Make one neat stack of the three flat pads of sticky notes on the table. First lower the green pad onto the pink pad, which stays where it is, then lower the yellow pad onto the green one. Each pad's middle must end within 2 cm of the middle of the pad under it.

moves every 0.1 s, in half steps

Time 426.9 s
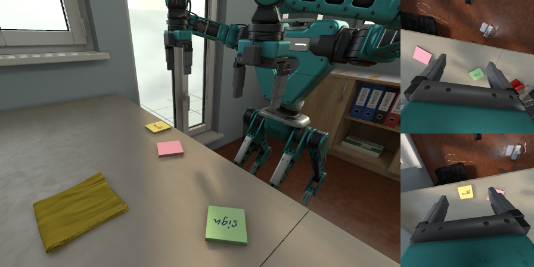C527 R481533436500600500565500424094e478490509 L533537364500600500565500424094e602493340

hold
L494510487499494502500
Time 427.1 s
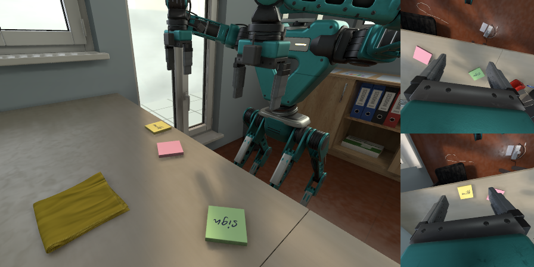C527 R481533436500600500565500424094e478490509 L533537364500600500565500424094e602493340

L486528466497484501500
L477542444496474502500
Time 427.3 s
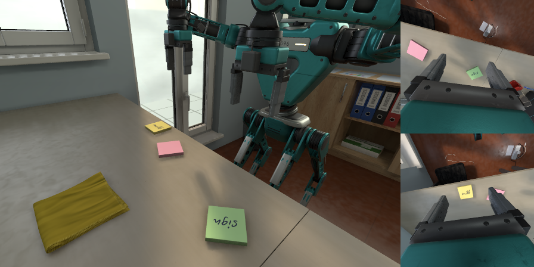C527 R481533436500600500565500424094e478490509 L531541359500600499571499430094e602494339

L473550432495468504500
L472552427493466503500
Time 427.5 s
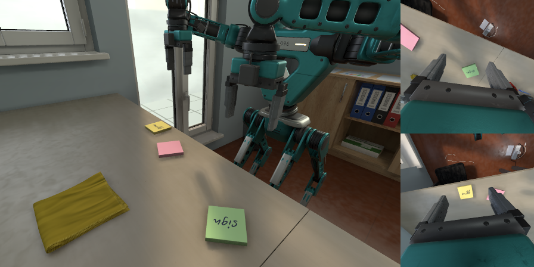C527 R481533436500600500565500424094e478490509 L528547351498600497579499439094e601497339

L470554426493466503500
L468552425493466503500
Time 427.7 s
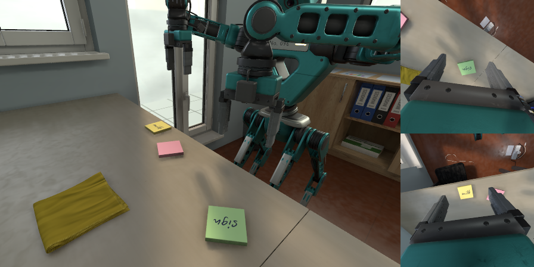C527 R481534436500600500565500424094e478490509 L525553343498600494587499450094e600499339

L469552423493466503500
L469552423492466505500
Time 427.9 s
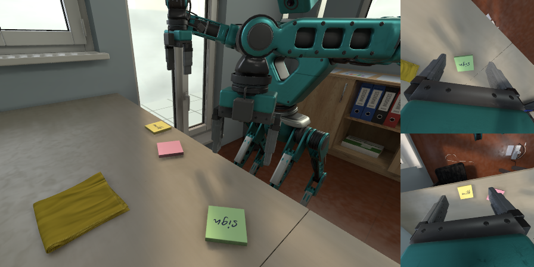C527 R481533436500600500565500424094e478490509 L522557337498600493591498459094e597502340

L468552425492466505500
L471552431493468503500
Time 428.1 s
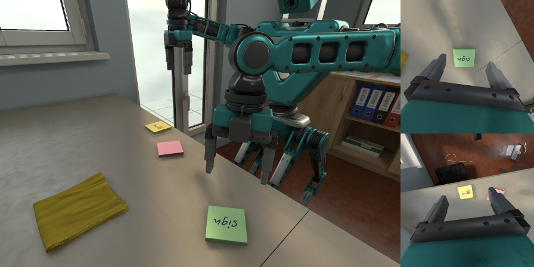C527 R481533436500600500565500424094e478490509 L518564326498599489597499474094e593505341

L475554441493470503500
L482548456495478504500
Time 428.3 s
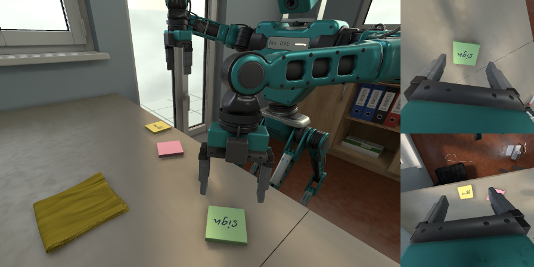C527 R481534436500600500565500424094e478490509 L516570320499599487599499485094e589508343

L489538475496488502500
L495524490
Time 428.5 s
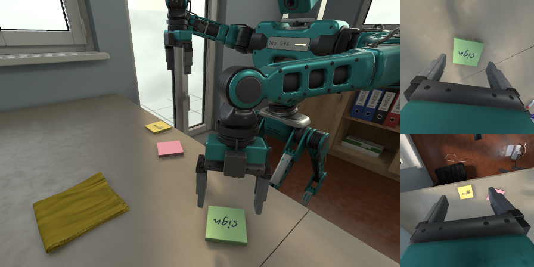C527 R481533436500600500565500424094e478490509 L515574318499599486599500488094e587511344

L497512498
L498506499
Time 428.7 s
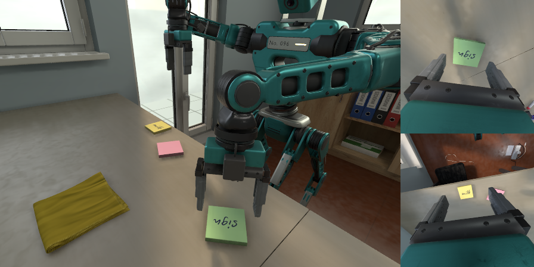C527 R481533436500600500565500424094e478490509 L515575318499599486599500488094e586511344

hold
hold
L499502502
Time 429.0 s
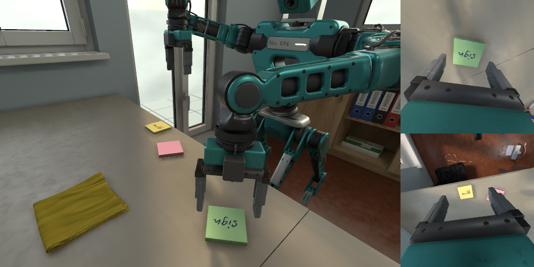C527 R481533436500600500565500424094e478490509 L515575318499599486599500488094e586511345

L500524500
L500546500
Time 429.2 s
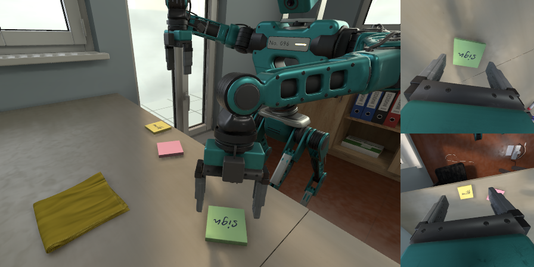C527 R481533436500600500565500424094e478490509 L515577318498599486599500488094e586512345

L500548500
L499536502
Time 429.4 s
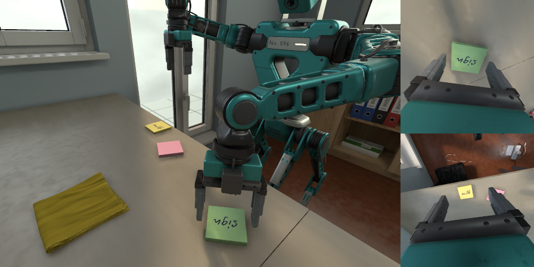C527 R481534436500600500565500424094e478490509 L515583318499599486599500488094e585515345

L500520500
L500510500
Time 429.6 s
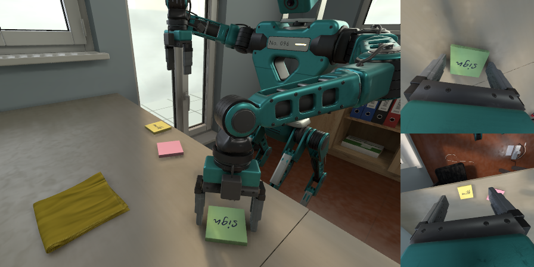C527 R481533436500600500565500424094e478490509 L515585318499599486599500488094e585517346

hold
hold
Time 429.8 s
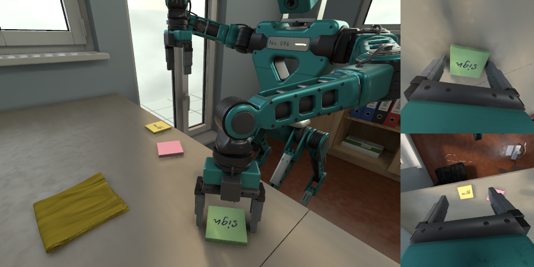C527 R481533436500600500565500424094e478490509 L515586318498599486599500488094e585517346

hold
L500500500500498500475
hold
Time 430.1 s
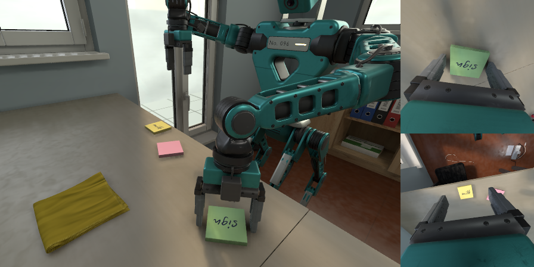C527 R481533436500600500565500424094e478490509 L515586318499599486599500488094e585517346

hold
hold
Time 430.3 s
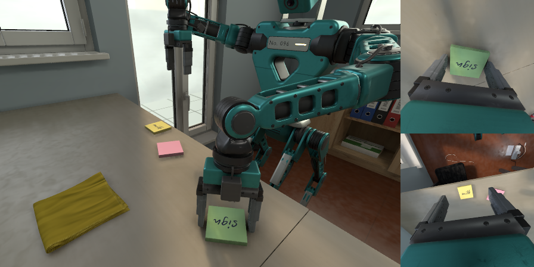C527 R481533436500600500565500424094e478490509 L515586318499599486599500489083e585517346

hold
hold
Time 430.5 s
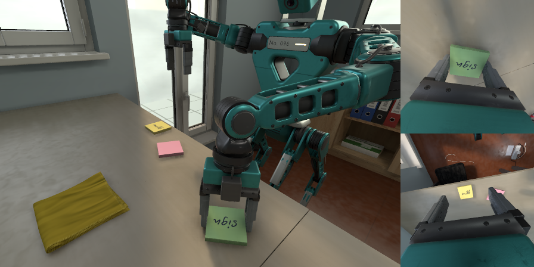C527 R481533436500600500565500424094e478490509 L515586318499599486599500489075e585517346

hold
L500500500500500500493
L498484503500504500504
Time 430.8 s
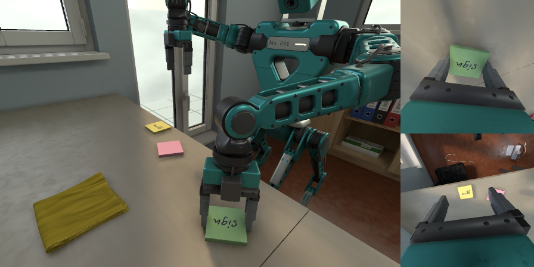C527 R481533436500600500565500424094e478490509 L515586318499599486599500489075e585517346

L494460510500510500500
L484446527500518500500
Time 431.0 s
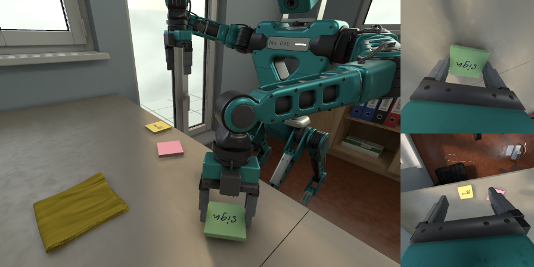C527 R481534436500600500565500424094e478490509 L514581319498599486599500485075e585515345

L476450548500528500500
L465462565500536500500
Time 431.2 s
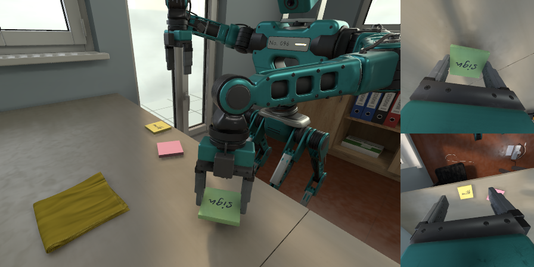C527 R481533436500600500565500424094e478490509 L511576324496599486597500475075e585512345

L462474571500536500500
L460482574503536499500
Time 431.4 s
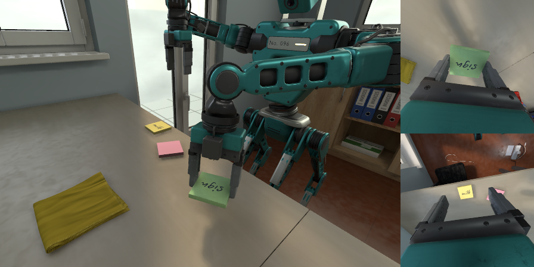C527 R481533436500600500565500424094e478490509 L507573332495599486592500462075e583510346

L459486576503536499500
L459490576500536500500
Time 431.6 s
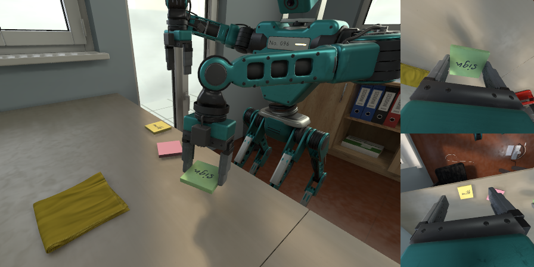C527 R481534436500600500565500424094e478490509 L503571340493599488586500449075e580510349

L459492576499536502500
L459496576500536500500
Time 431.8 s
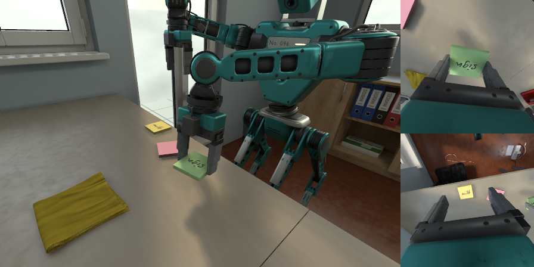C527 R481534436500600500565500424094e478490509 L498570348491599489578500438075e576510351

L459498576500536500500
L461500577500536500500
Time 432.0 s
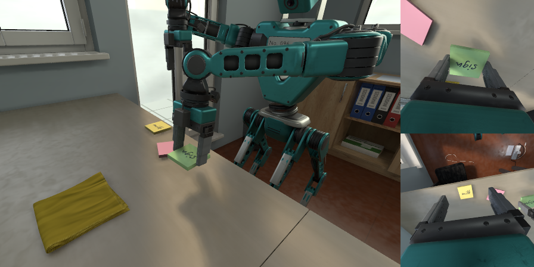C527 R481534436500600500565500424094e478490509 L494570357490599490569500427075e572510355

L462502575500536500500
L459504576502536501500
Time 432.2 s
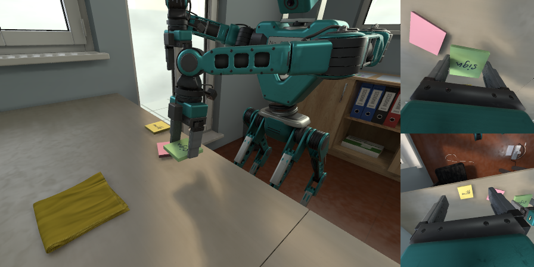C527 R481533436500600500565500424094e478490509 L489570365489599492558500419075e568510359

L459506576502536501500
L462508575499536502500
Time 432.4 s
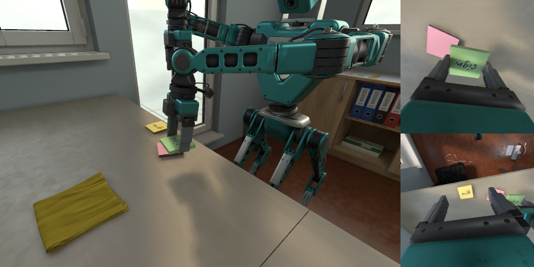C527 R481533436500600500565500424094e478490509 L485571373488599494546500411075e564511364

L464512572499534502500
L468516560500526500500
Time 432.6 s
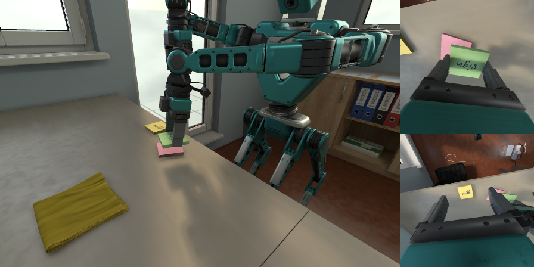C527 R481533436500600500565500424094e478490509 L481572381487599495534500406075e560512369

L477516542500516500500
L487514525
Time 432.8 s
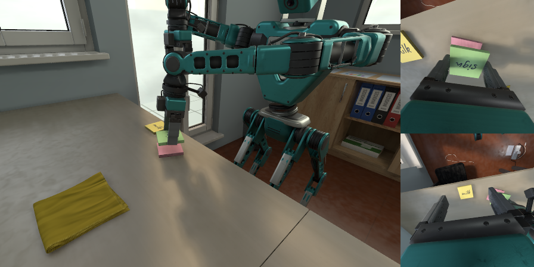C527 R481534436500600500565500424094e478490509 L478574386487599496527500404075e557513374

L494510510500502500500
hold
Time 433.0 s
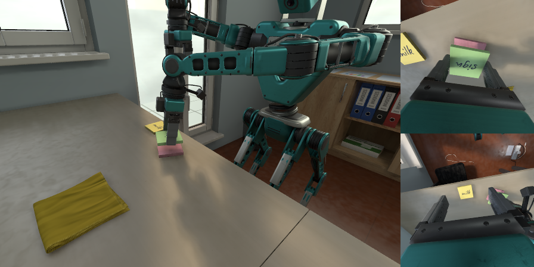C527 R481533436500600500565500424094e478490509 L477575388486599496527500404075e556514376

hold
hold
hold
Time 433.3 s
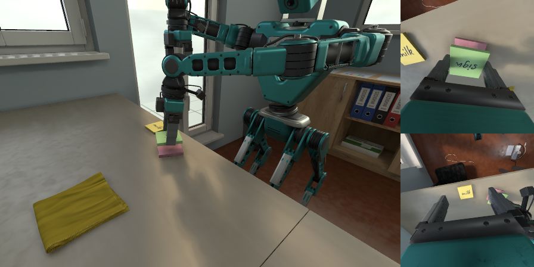C527 R481533436500600500565500424094e478490509 L477575388487599496527500404075e556514376

L503516499
L503532499
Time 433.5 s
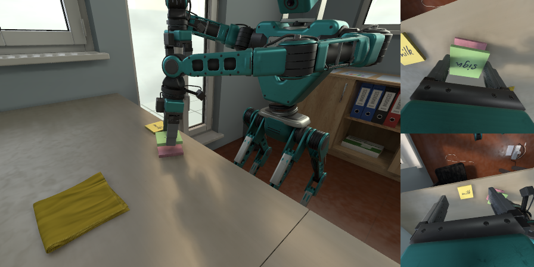C527 R481533436500600500565500424094e478490509 L477576388486599496527500404075e556514376

L503534499
L500526500
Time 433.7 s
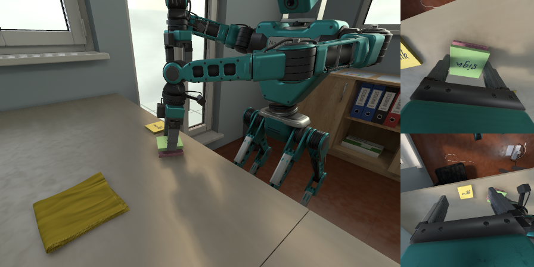C527 R481534436500600500565500424094e478490509 L477581388487599496527500404075e557516376

L500516500
L500508500
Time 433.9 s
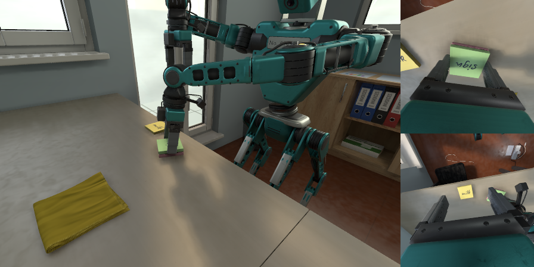C527 R481534436500600500565500424094e478490509 L477583388487599496527500404075e556518376

hold
hold
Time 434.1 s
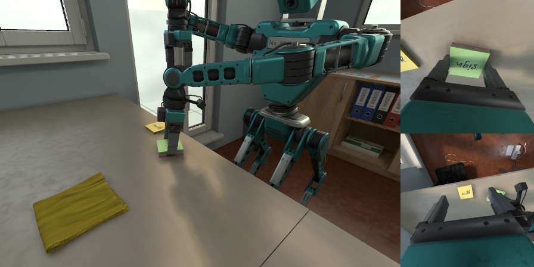C527 R481533436500600500565500424094e478490509 L477583388487599496527500404075e556518376

hold
L500500500500500500519
hold
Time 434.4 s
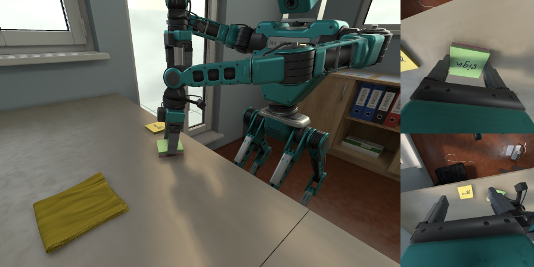C527 R481533436500600500565500424094e478490509 L477583388487599496527500404076e556518376

hold
hold
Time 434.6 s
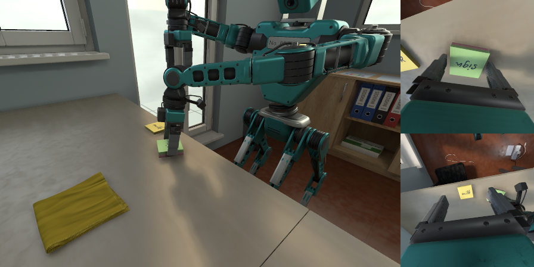C527 R481533436500600500565500424094e478490509 L477583388487599496527500404094e556518376

hold
hold
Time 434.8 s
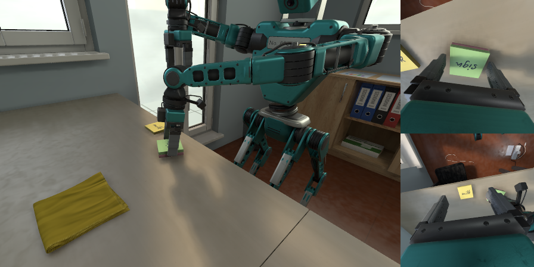C527 R481533436500600500565500424094e478490509 L477583388487599496527500404094e556518376

R492516498 L503486499
R477542491 L505458499
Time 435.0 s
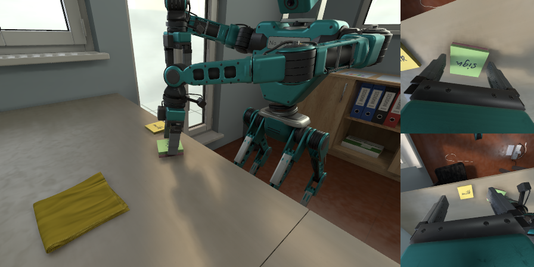C527 R480536436500600500565500424094e477491509 L478581388486599496527500404094e557517376

R463568485 L520438491
R454584479 L545432480
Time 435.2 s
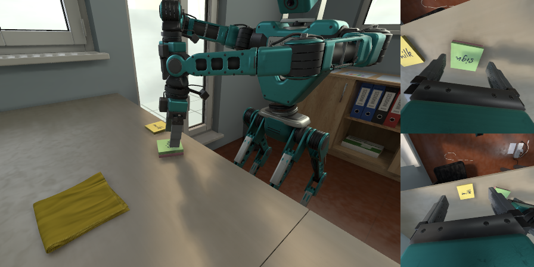C527 R475544434500600500565500424094e477494508 L481573386486599496527500404094e558513372

R447592475 L565440469
R444594476 L580454464
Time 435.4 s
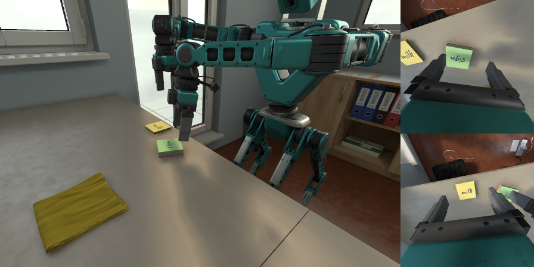C527 R469555431500600500565500424094e476498505 L489567383486599496527500404094e564509364

R448590478e493528473 L588468462e573470425
R456584480499498502500 L594478461
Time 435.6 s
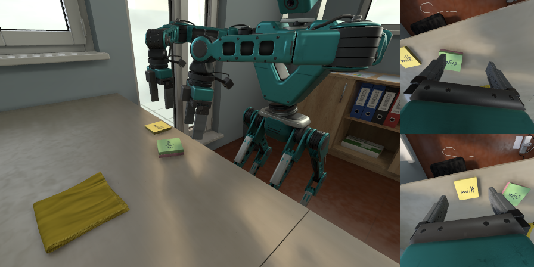C527 R464564429500600500565500424094e475502502 L498564379486599496527500404094e572506355

R467572485 L595486459
R481554493 L595492459
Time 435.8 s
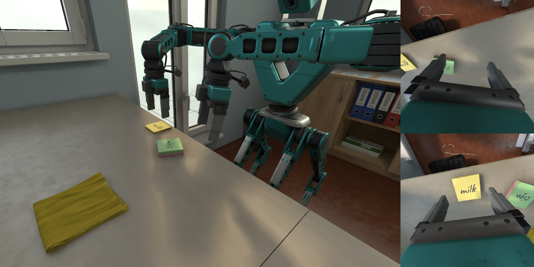C527 R461572427500600500566500425094e475505499 L509562374486599496527500404094e581504348

R490534497 L595494459
R497516498 L596494460
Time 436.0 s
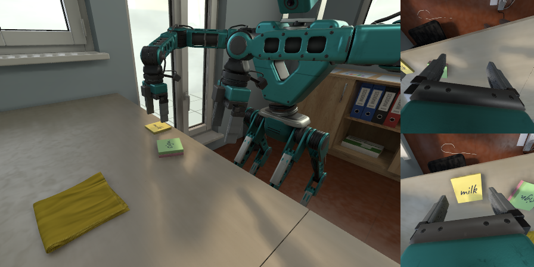C527 R460575427500600500566500424094e474507498 L519562370486599496527500404094e591503342

L592498460
R500500500 L586500461
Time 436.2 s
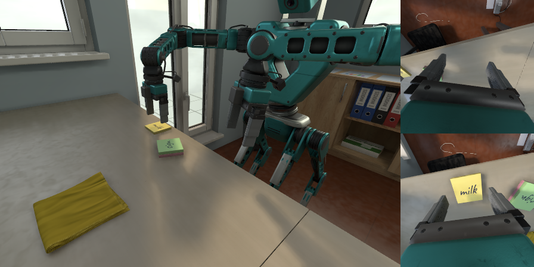C527 R460575427500600500566500425094e474507498 L529561366486599496527500404094e601503338

L576500466
L559500475
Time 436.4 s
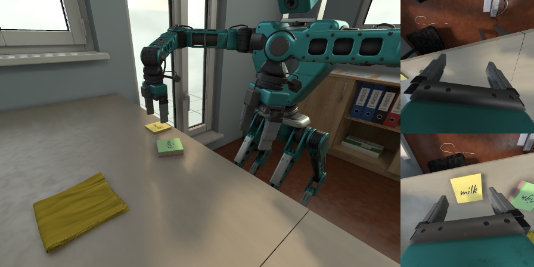C527 R460575427500600500566500424094e474507498 L537561363486599496527500404094e611504336

L537500485
hold
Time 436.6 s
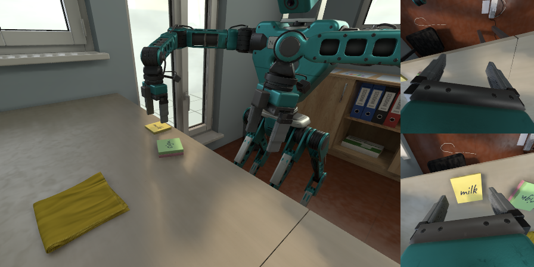C527 R460575427500600500566500424094e474507498 L540561361486599496527500404094e615504335

hold
hold
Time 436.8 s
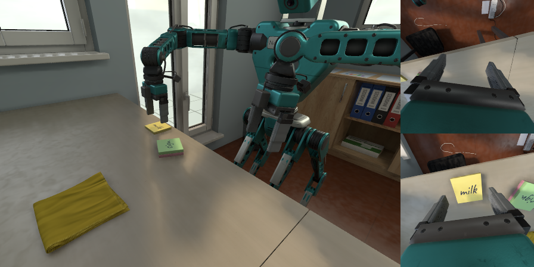C527 R460575427500600500566500424094e474507498 L540561361486599496527500404094e616504335

L500502500
R500504500
R501524498
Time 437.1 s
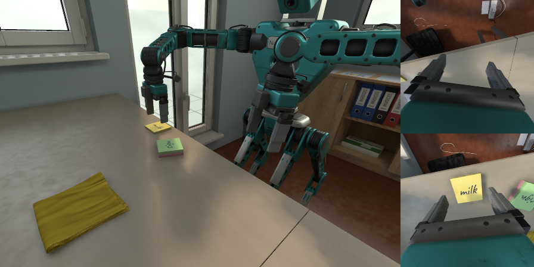C527 R460575427500600500566500424094e474507498 L540562361487599496527500404094e616504335

R503546499
R502548501
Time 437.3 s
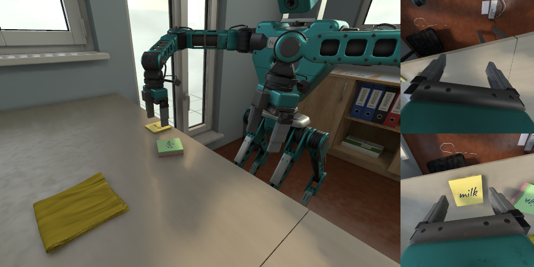C527 R460580427500600500566500424094e474509497 L540562361487599496527500404094e616504335

R500536500
R500522500
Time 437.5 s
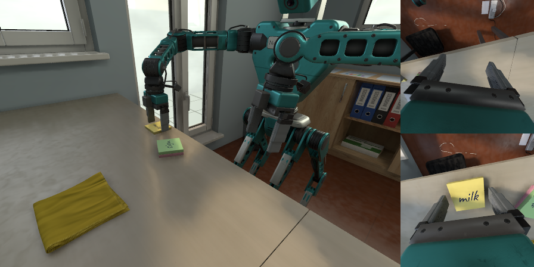C527 R460584427500600500565500424094e474511497 L540562361487599496527500404094e616504335

R500510500
hold
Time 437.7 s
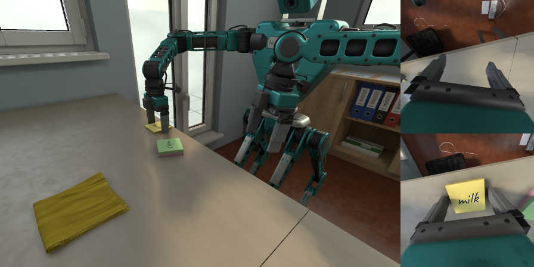C527 R460586427500600500566500424094e474512497 L540562361487599496527500404094e616504335

hold
R500500500500500500475
hold
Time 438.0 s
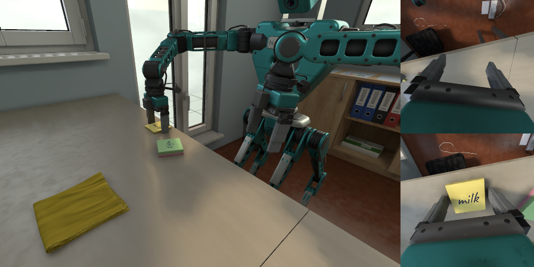C527 R460586427500600500566500424094e474512497 L540562361487599496527500404094e616504335

hold
hold
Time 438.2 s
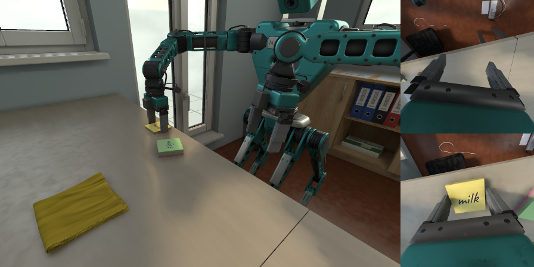C527 R460586427500600500566500424078e474512497 L540562361487599496527500404094e616504335

hold
hold
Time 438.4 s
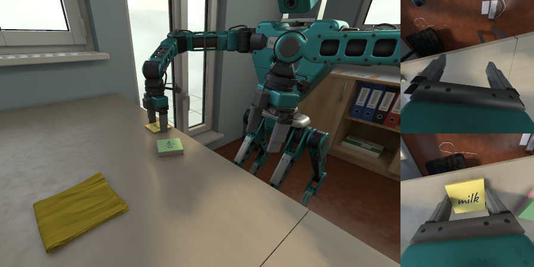C527 R460586427500600500566500424075e474512497 L540562361487599496527500404094e616504335

R500496500
R500472496500504500493
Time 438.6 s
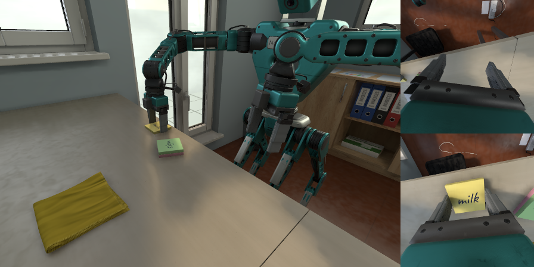C527 R460585427500600500565500424075e474512497 L540562361487599496527500404094e616504335

R505446487500510500504
R515438463500518500500
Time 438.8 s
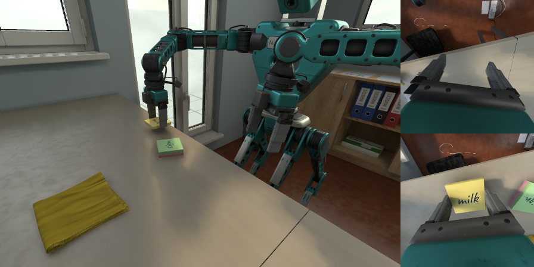C527 R461578425500600500561500421075e474509497 L540562361487599496527500404094e616504335

R525440438500524500500
R531454421500526500500
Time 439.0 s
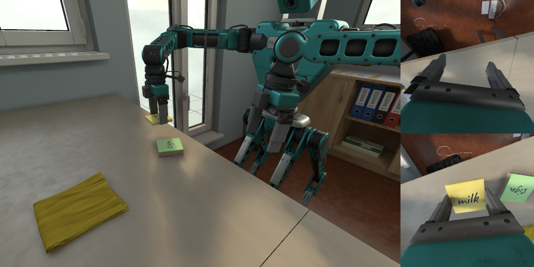C527 R464572417500600500553500415075e475507491 L540562361487599496527500404094e616504335

R535472414500526500500e511484416
R537486408500528500500
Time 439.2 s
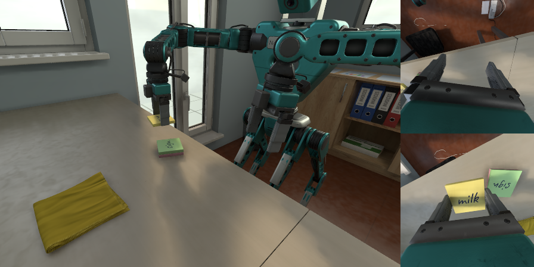C527 R468570407500600500544500410075e476505482 L540561361487599496527500404094e615504335

R536494409500528500500
R533504417500524500500
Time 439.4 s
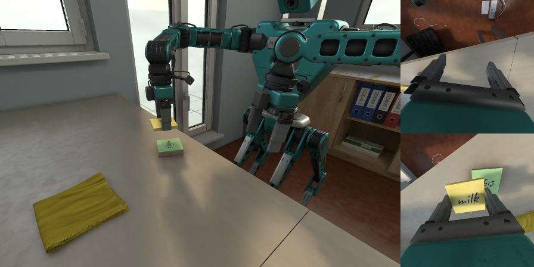C527 R472569397500600501535501406075e479505472 L540562361487599496527500404094e615504335

R528510430497520501500
R521516450497512501500
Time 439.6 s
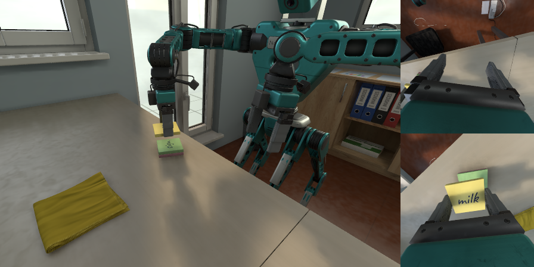C527 R475570392500600500529500404075e482506464 L540562361487599496527500404094e615504335

R513518471500506500500
R505514487
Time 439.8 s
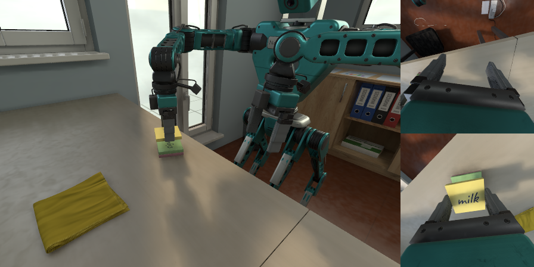C527 R477573388500600500527500404075e483508461 L540562361487599496527500404094e616504335

R500508496
hold
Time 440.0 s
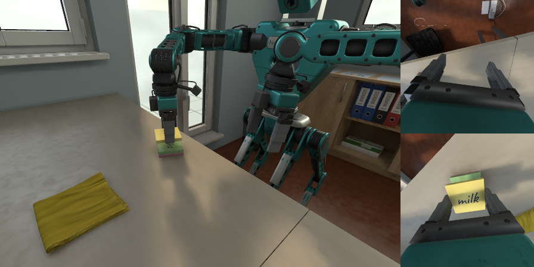C527 R477573388500600500527500404075e484508460 L540562361487599496527500404094e616504335

hold
hold
R504516500
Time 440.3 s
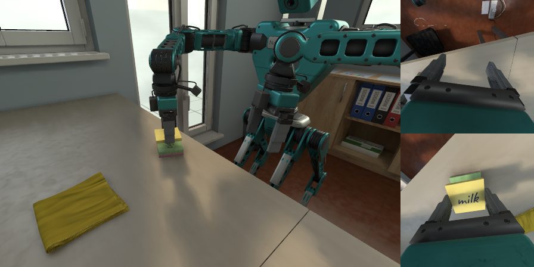C527 R477573388500600500527500404075e484508460 L540562361487599496527500404094e616504335

R507532500
R504534500
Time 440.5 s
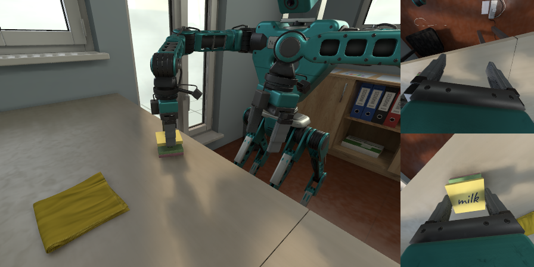C527 R477577388500600500527500404075e484510460 L540562361487599496527500404094e616504335

R502524501
R500516500
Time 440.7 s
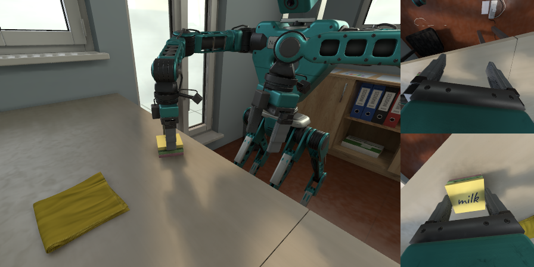C527 R477579388500600500527500404075e484511460 L540562361487599496527500404094e616504335

R500510500
hold
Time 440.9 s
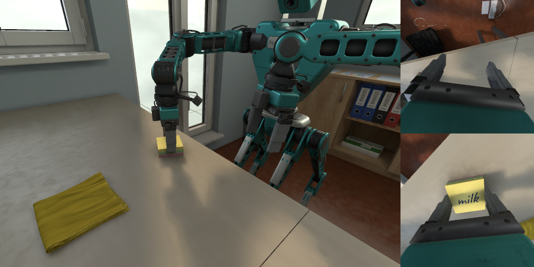C527 R477581388500600500527500404075e484512460 L540562361487599496527500404094e616504335

hold
R500500500500500500519
hold
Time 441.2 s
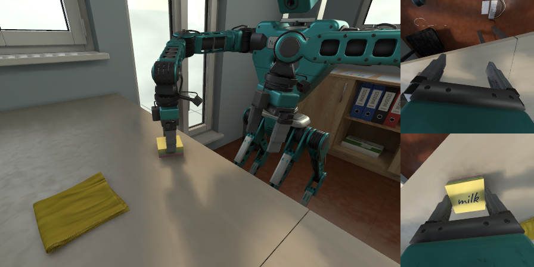C527 R477581388500600500527500404075e484512460 L540562361487599496527500404094e616504335

hold
hold
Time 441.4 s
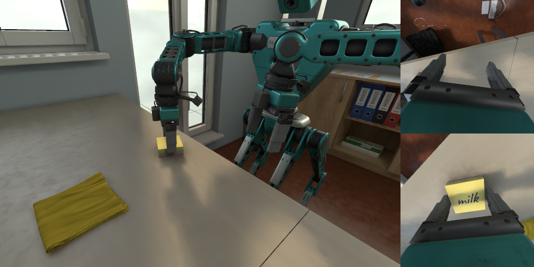C527 R477581388500600500527500404088e484512460 L540562361487599496527500404094e616504335

hold
hold
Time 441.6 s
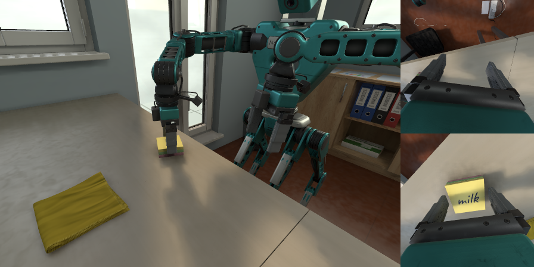C527 R477581388500600500527500404094e484512460 L540562361487599496527500404094e616504335

R500496500
R502478504
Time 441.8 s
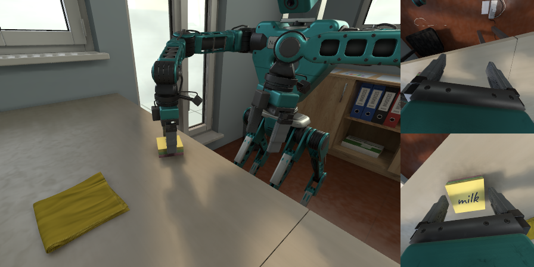C527 R478580388500600500527500404094e484512460 L540562361487599496527500404094e616504335

R505454508
R511436516
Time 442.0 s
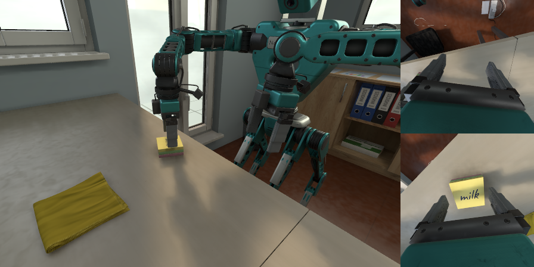C527 R478574389500600500527500404094e483509461 L540562361487599496527500404094e616504335

R518430525
R521438531
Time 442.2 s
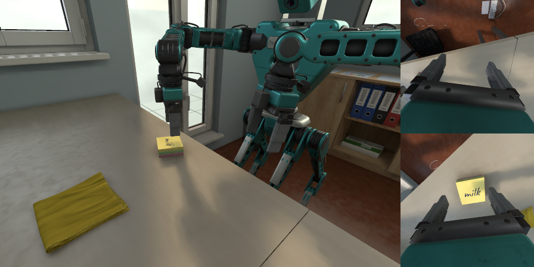C527 R480568391500600500527500404094e482505464 L540562361487599496527500404094e616504335

R522452534
R520470528
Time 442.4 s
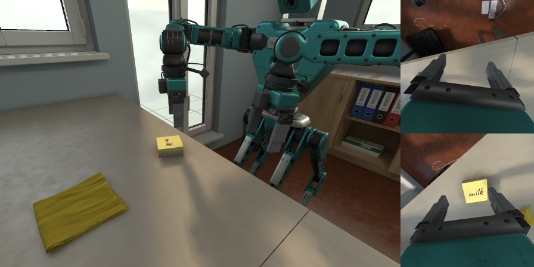C527 R483562396500600500527500404094e480502468 L540562361487599496527500404094e616504335

R515480521
R509490512
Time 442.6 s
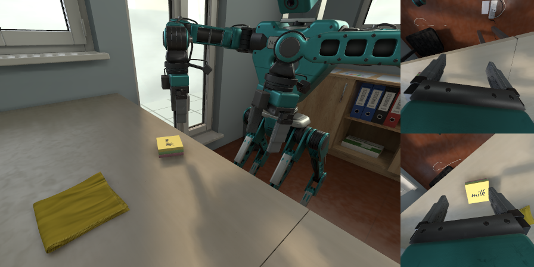C527 R484560398500600500527500404094e479501471 L540562361487599496527500404094e616504335

R503496507
hold
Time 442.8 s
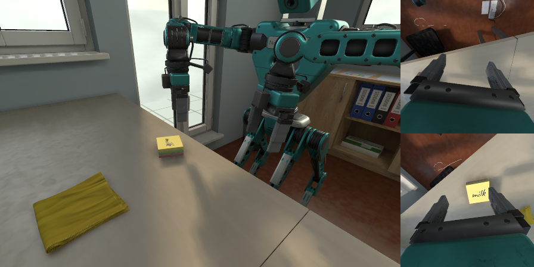C527 R484560398500600500527500404094e479501471 L540562361487599496527500404094e616504335

R500500500
hold
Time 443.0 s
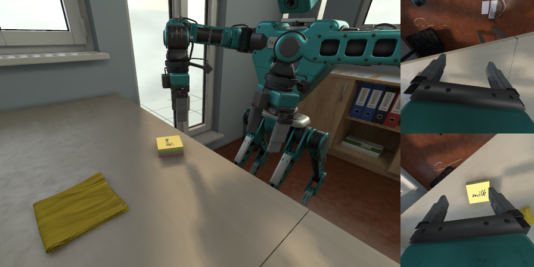C527 R484560398500600500527500404094e479501471 L540562361487599496527500404094e616504335

hold
hold
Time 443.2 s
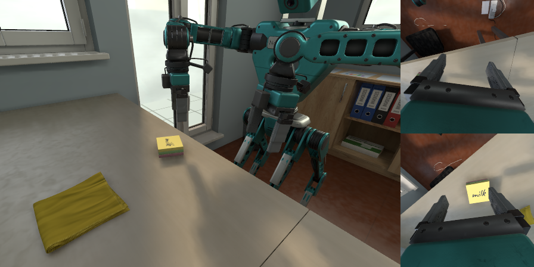C527 R484560398500600500527500404094e479501471 L540562361487599496527500404094e616504335

hold
hold
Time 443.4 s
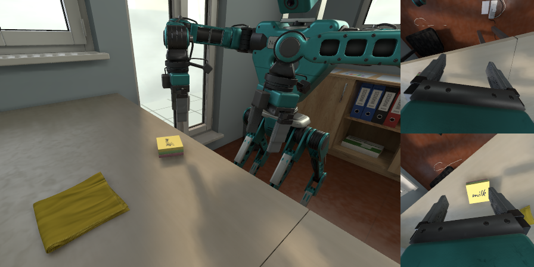C527 R484560398500600500527500404094e479501471 L540562361487599496527500404094e616504335

done
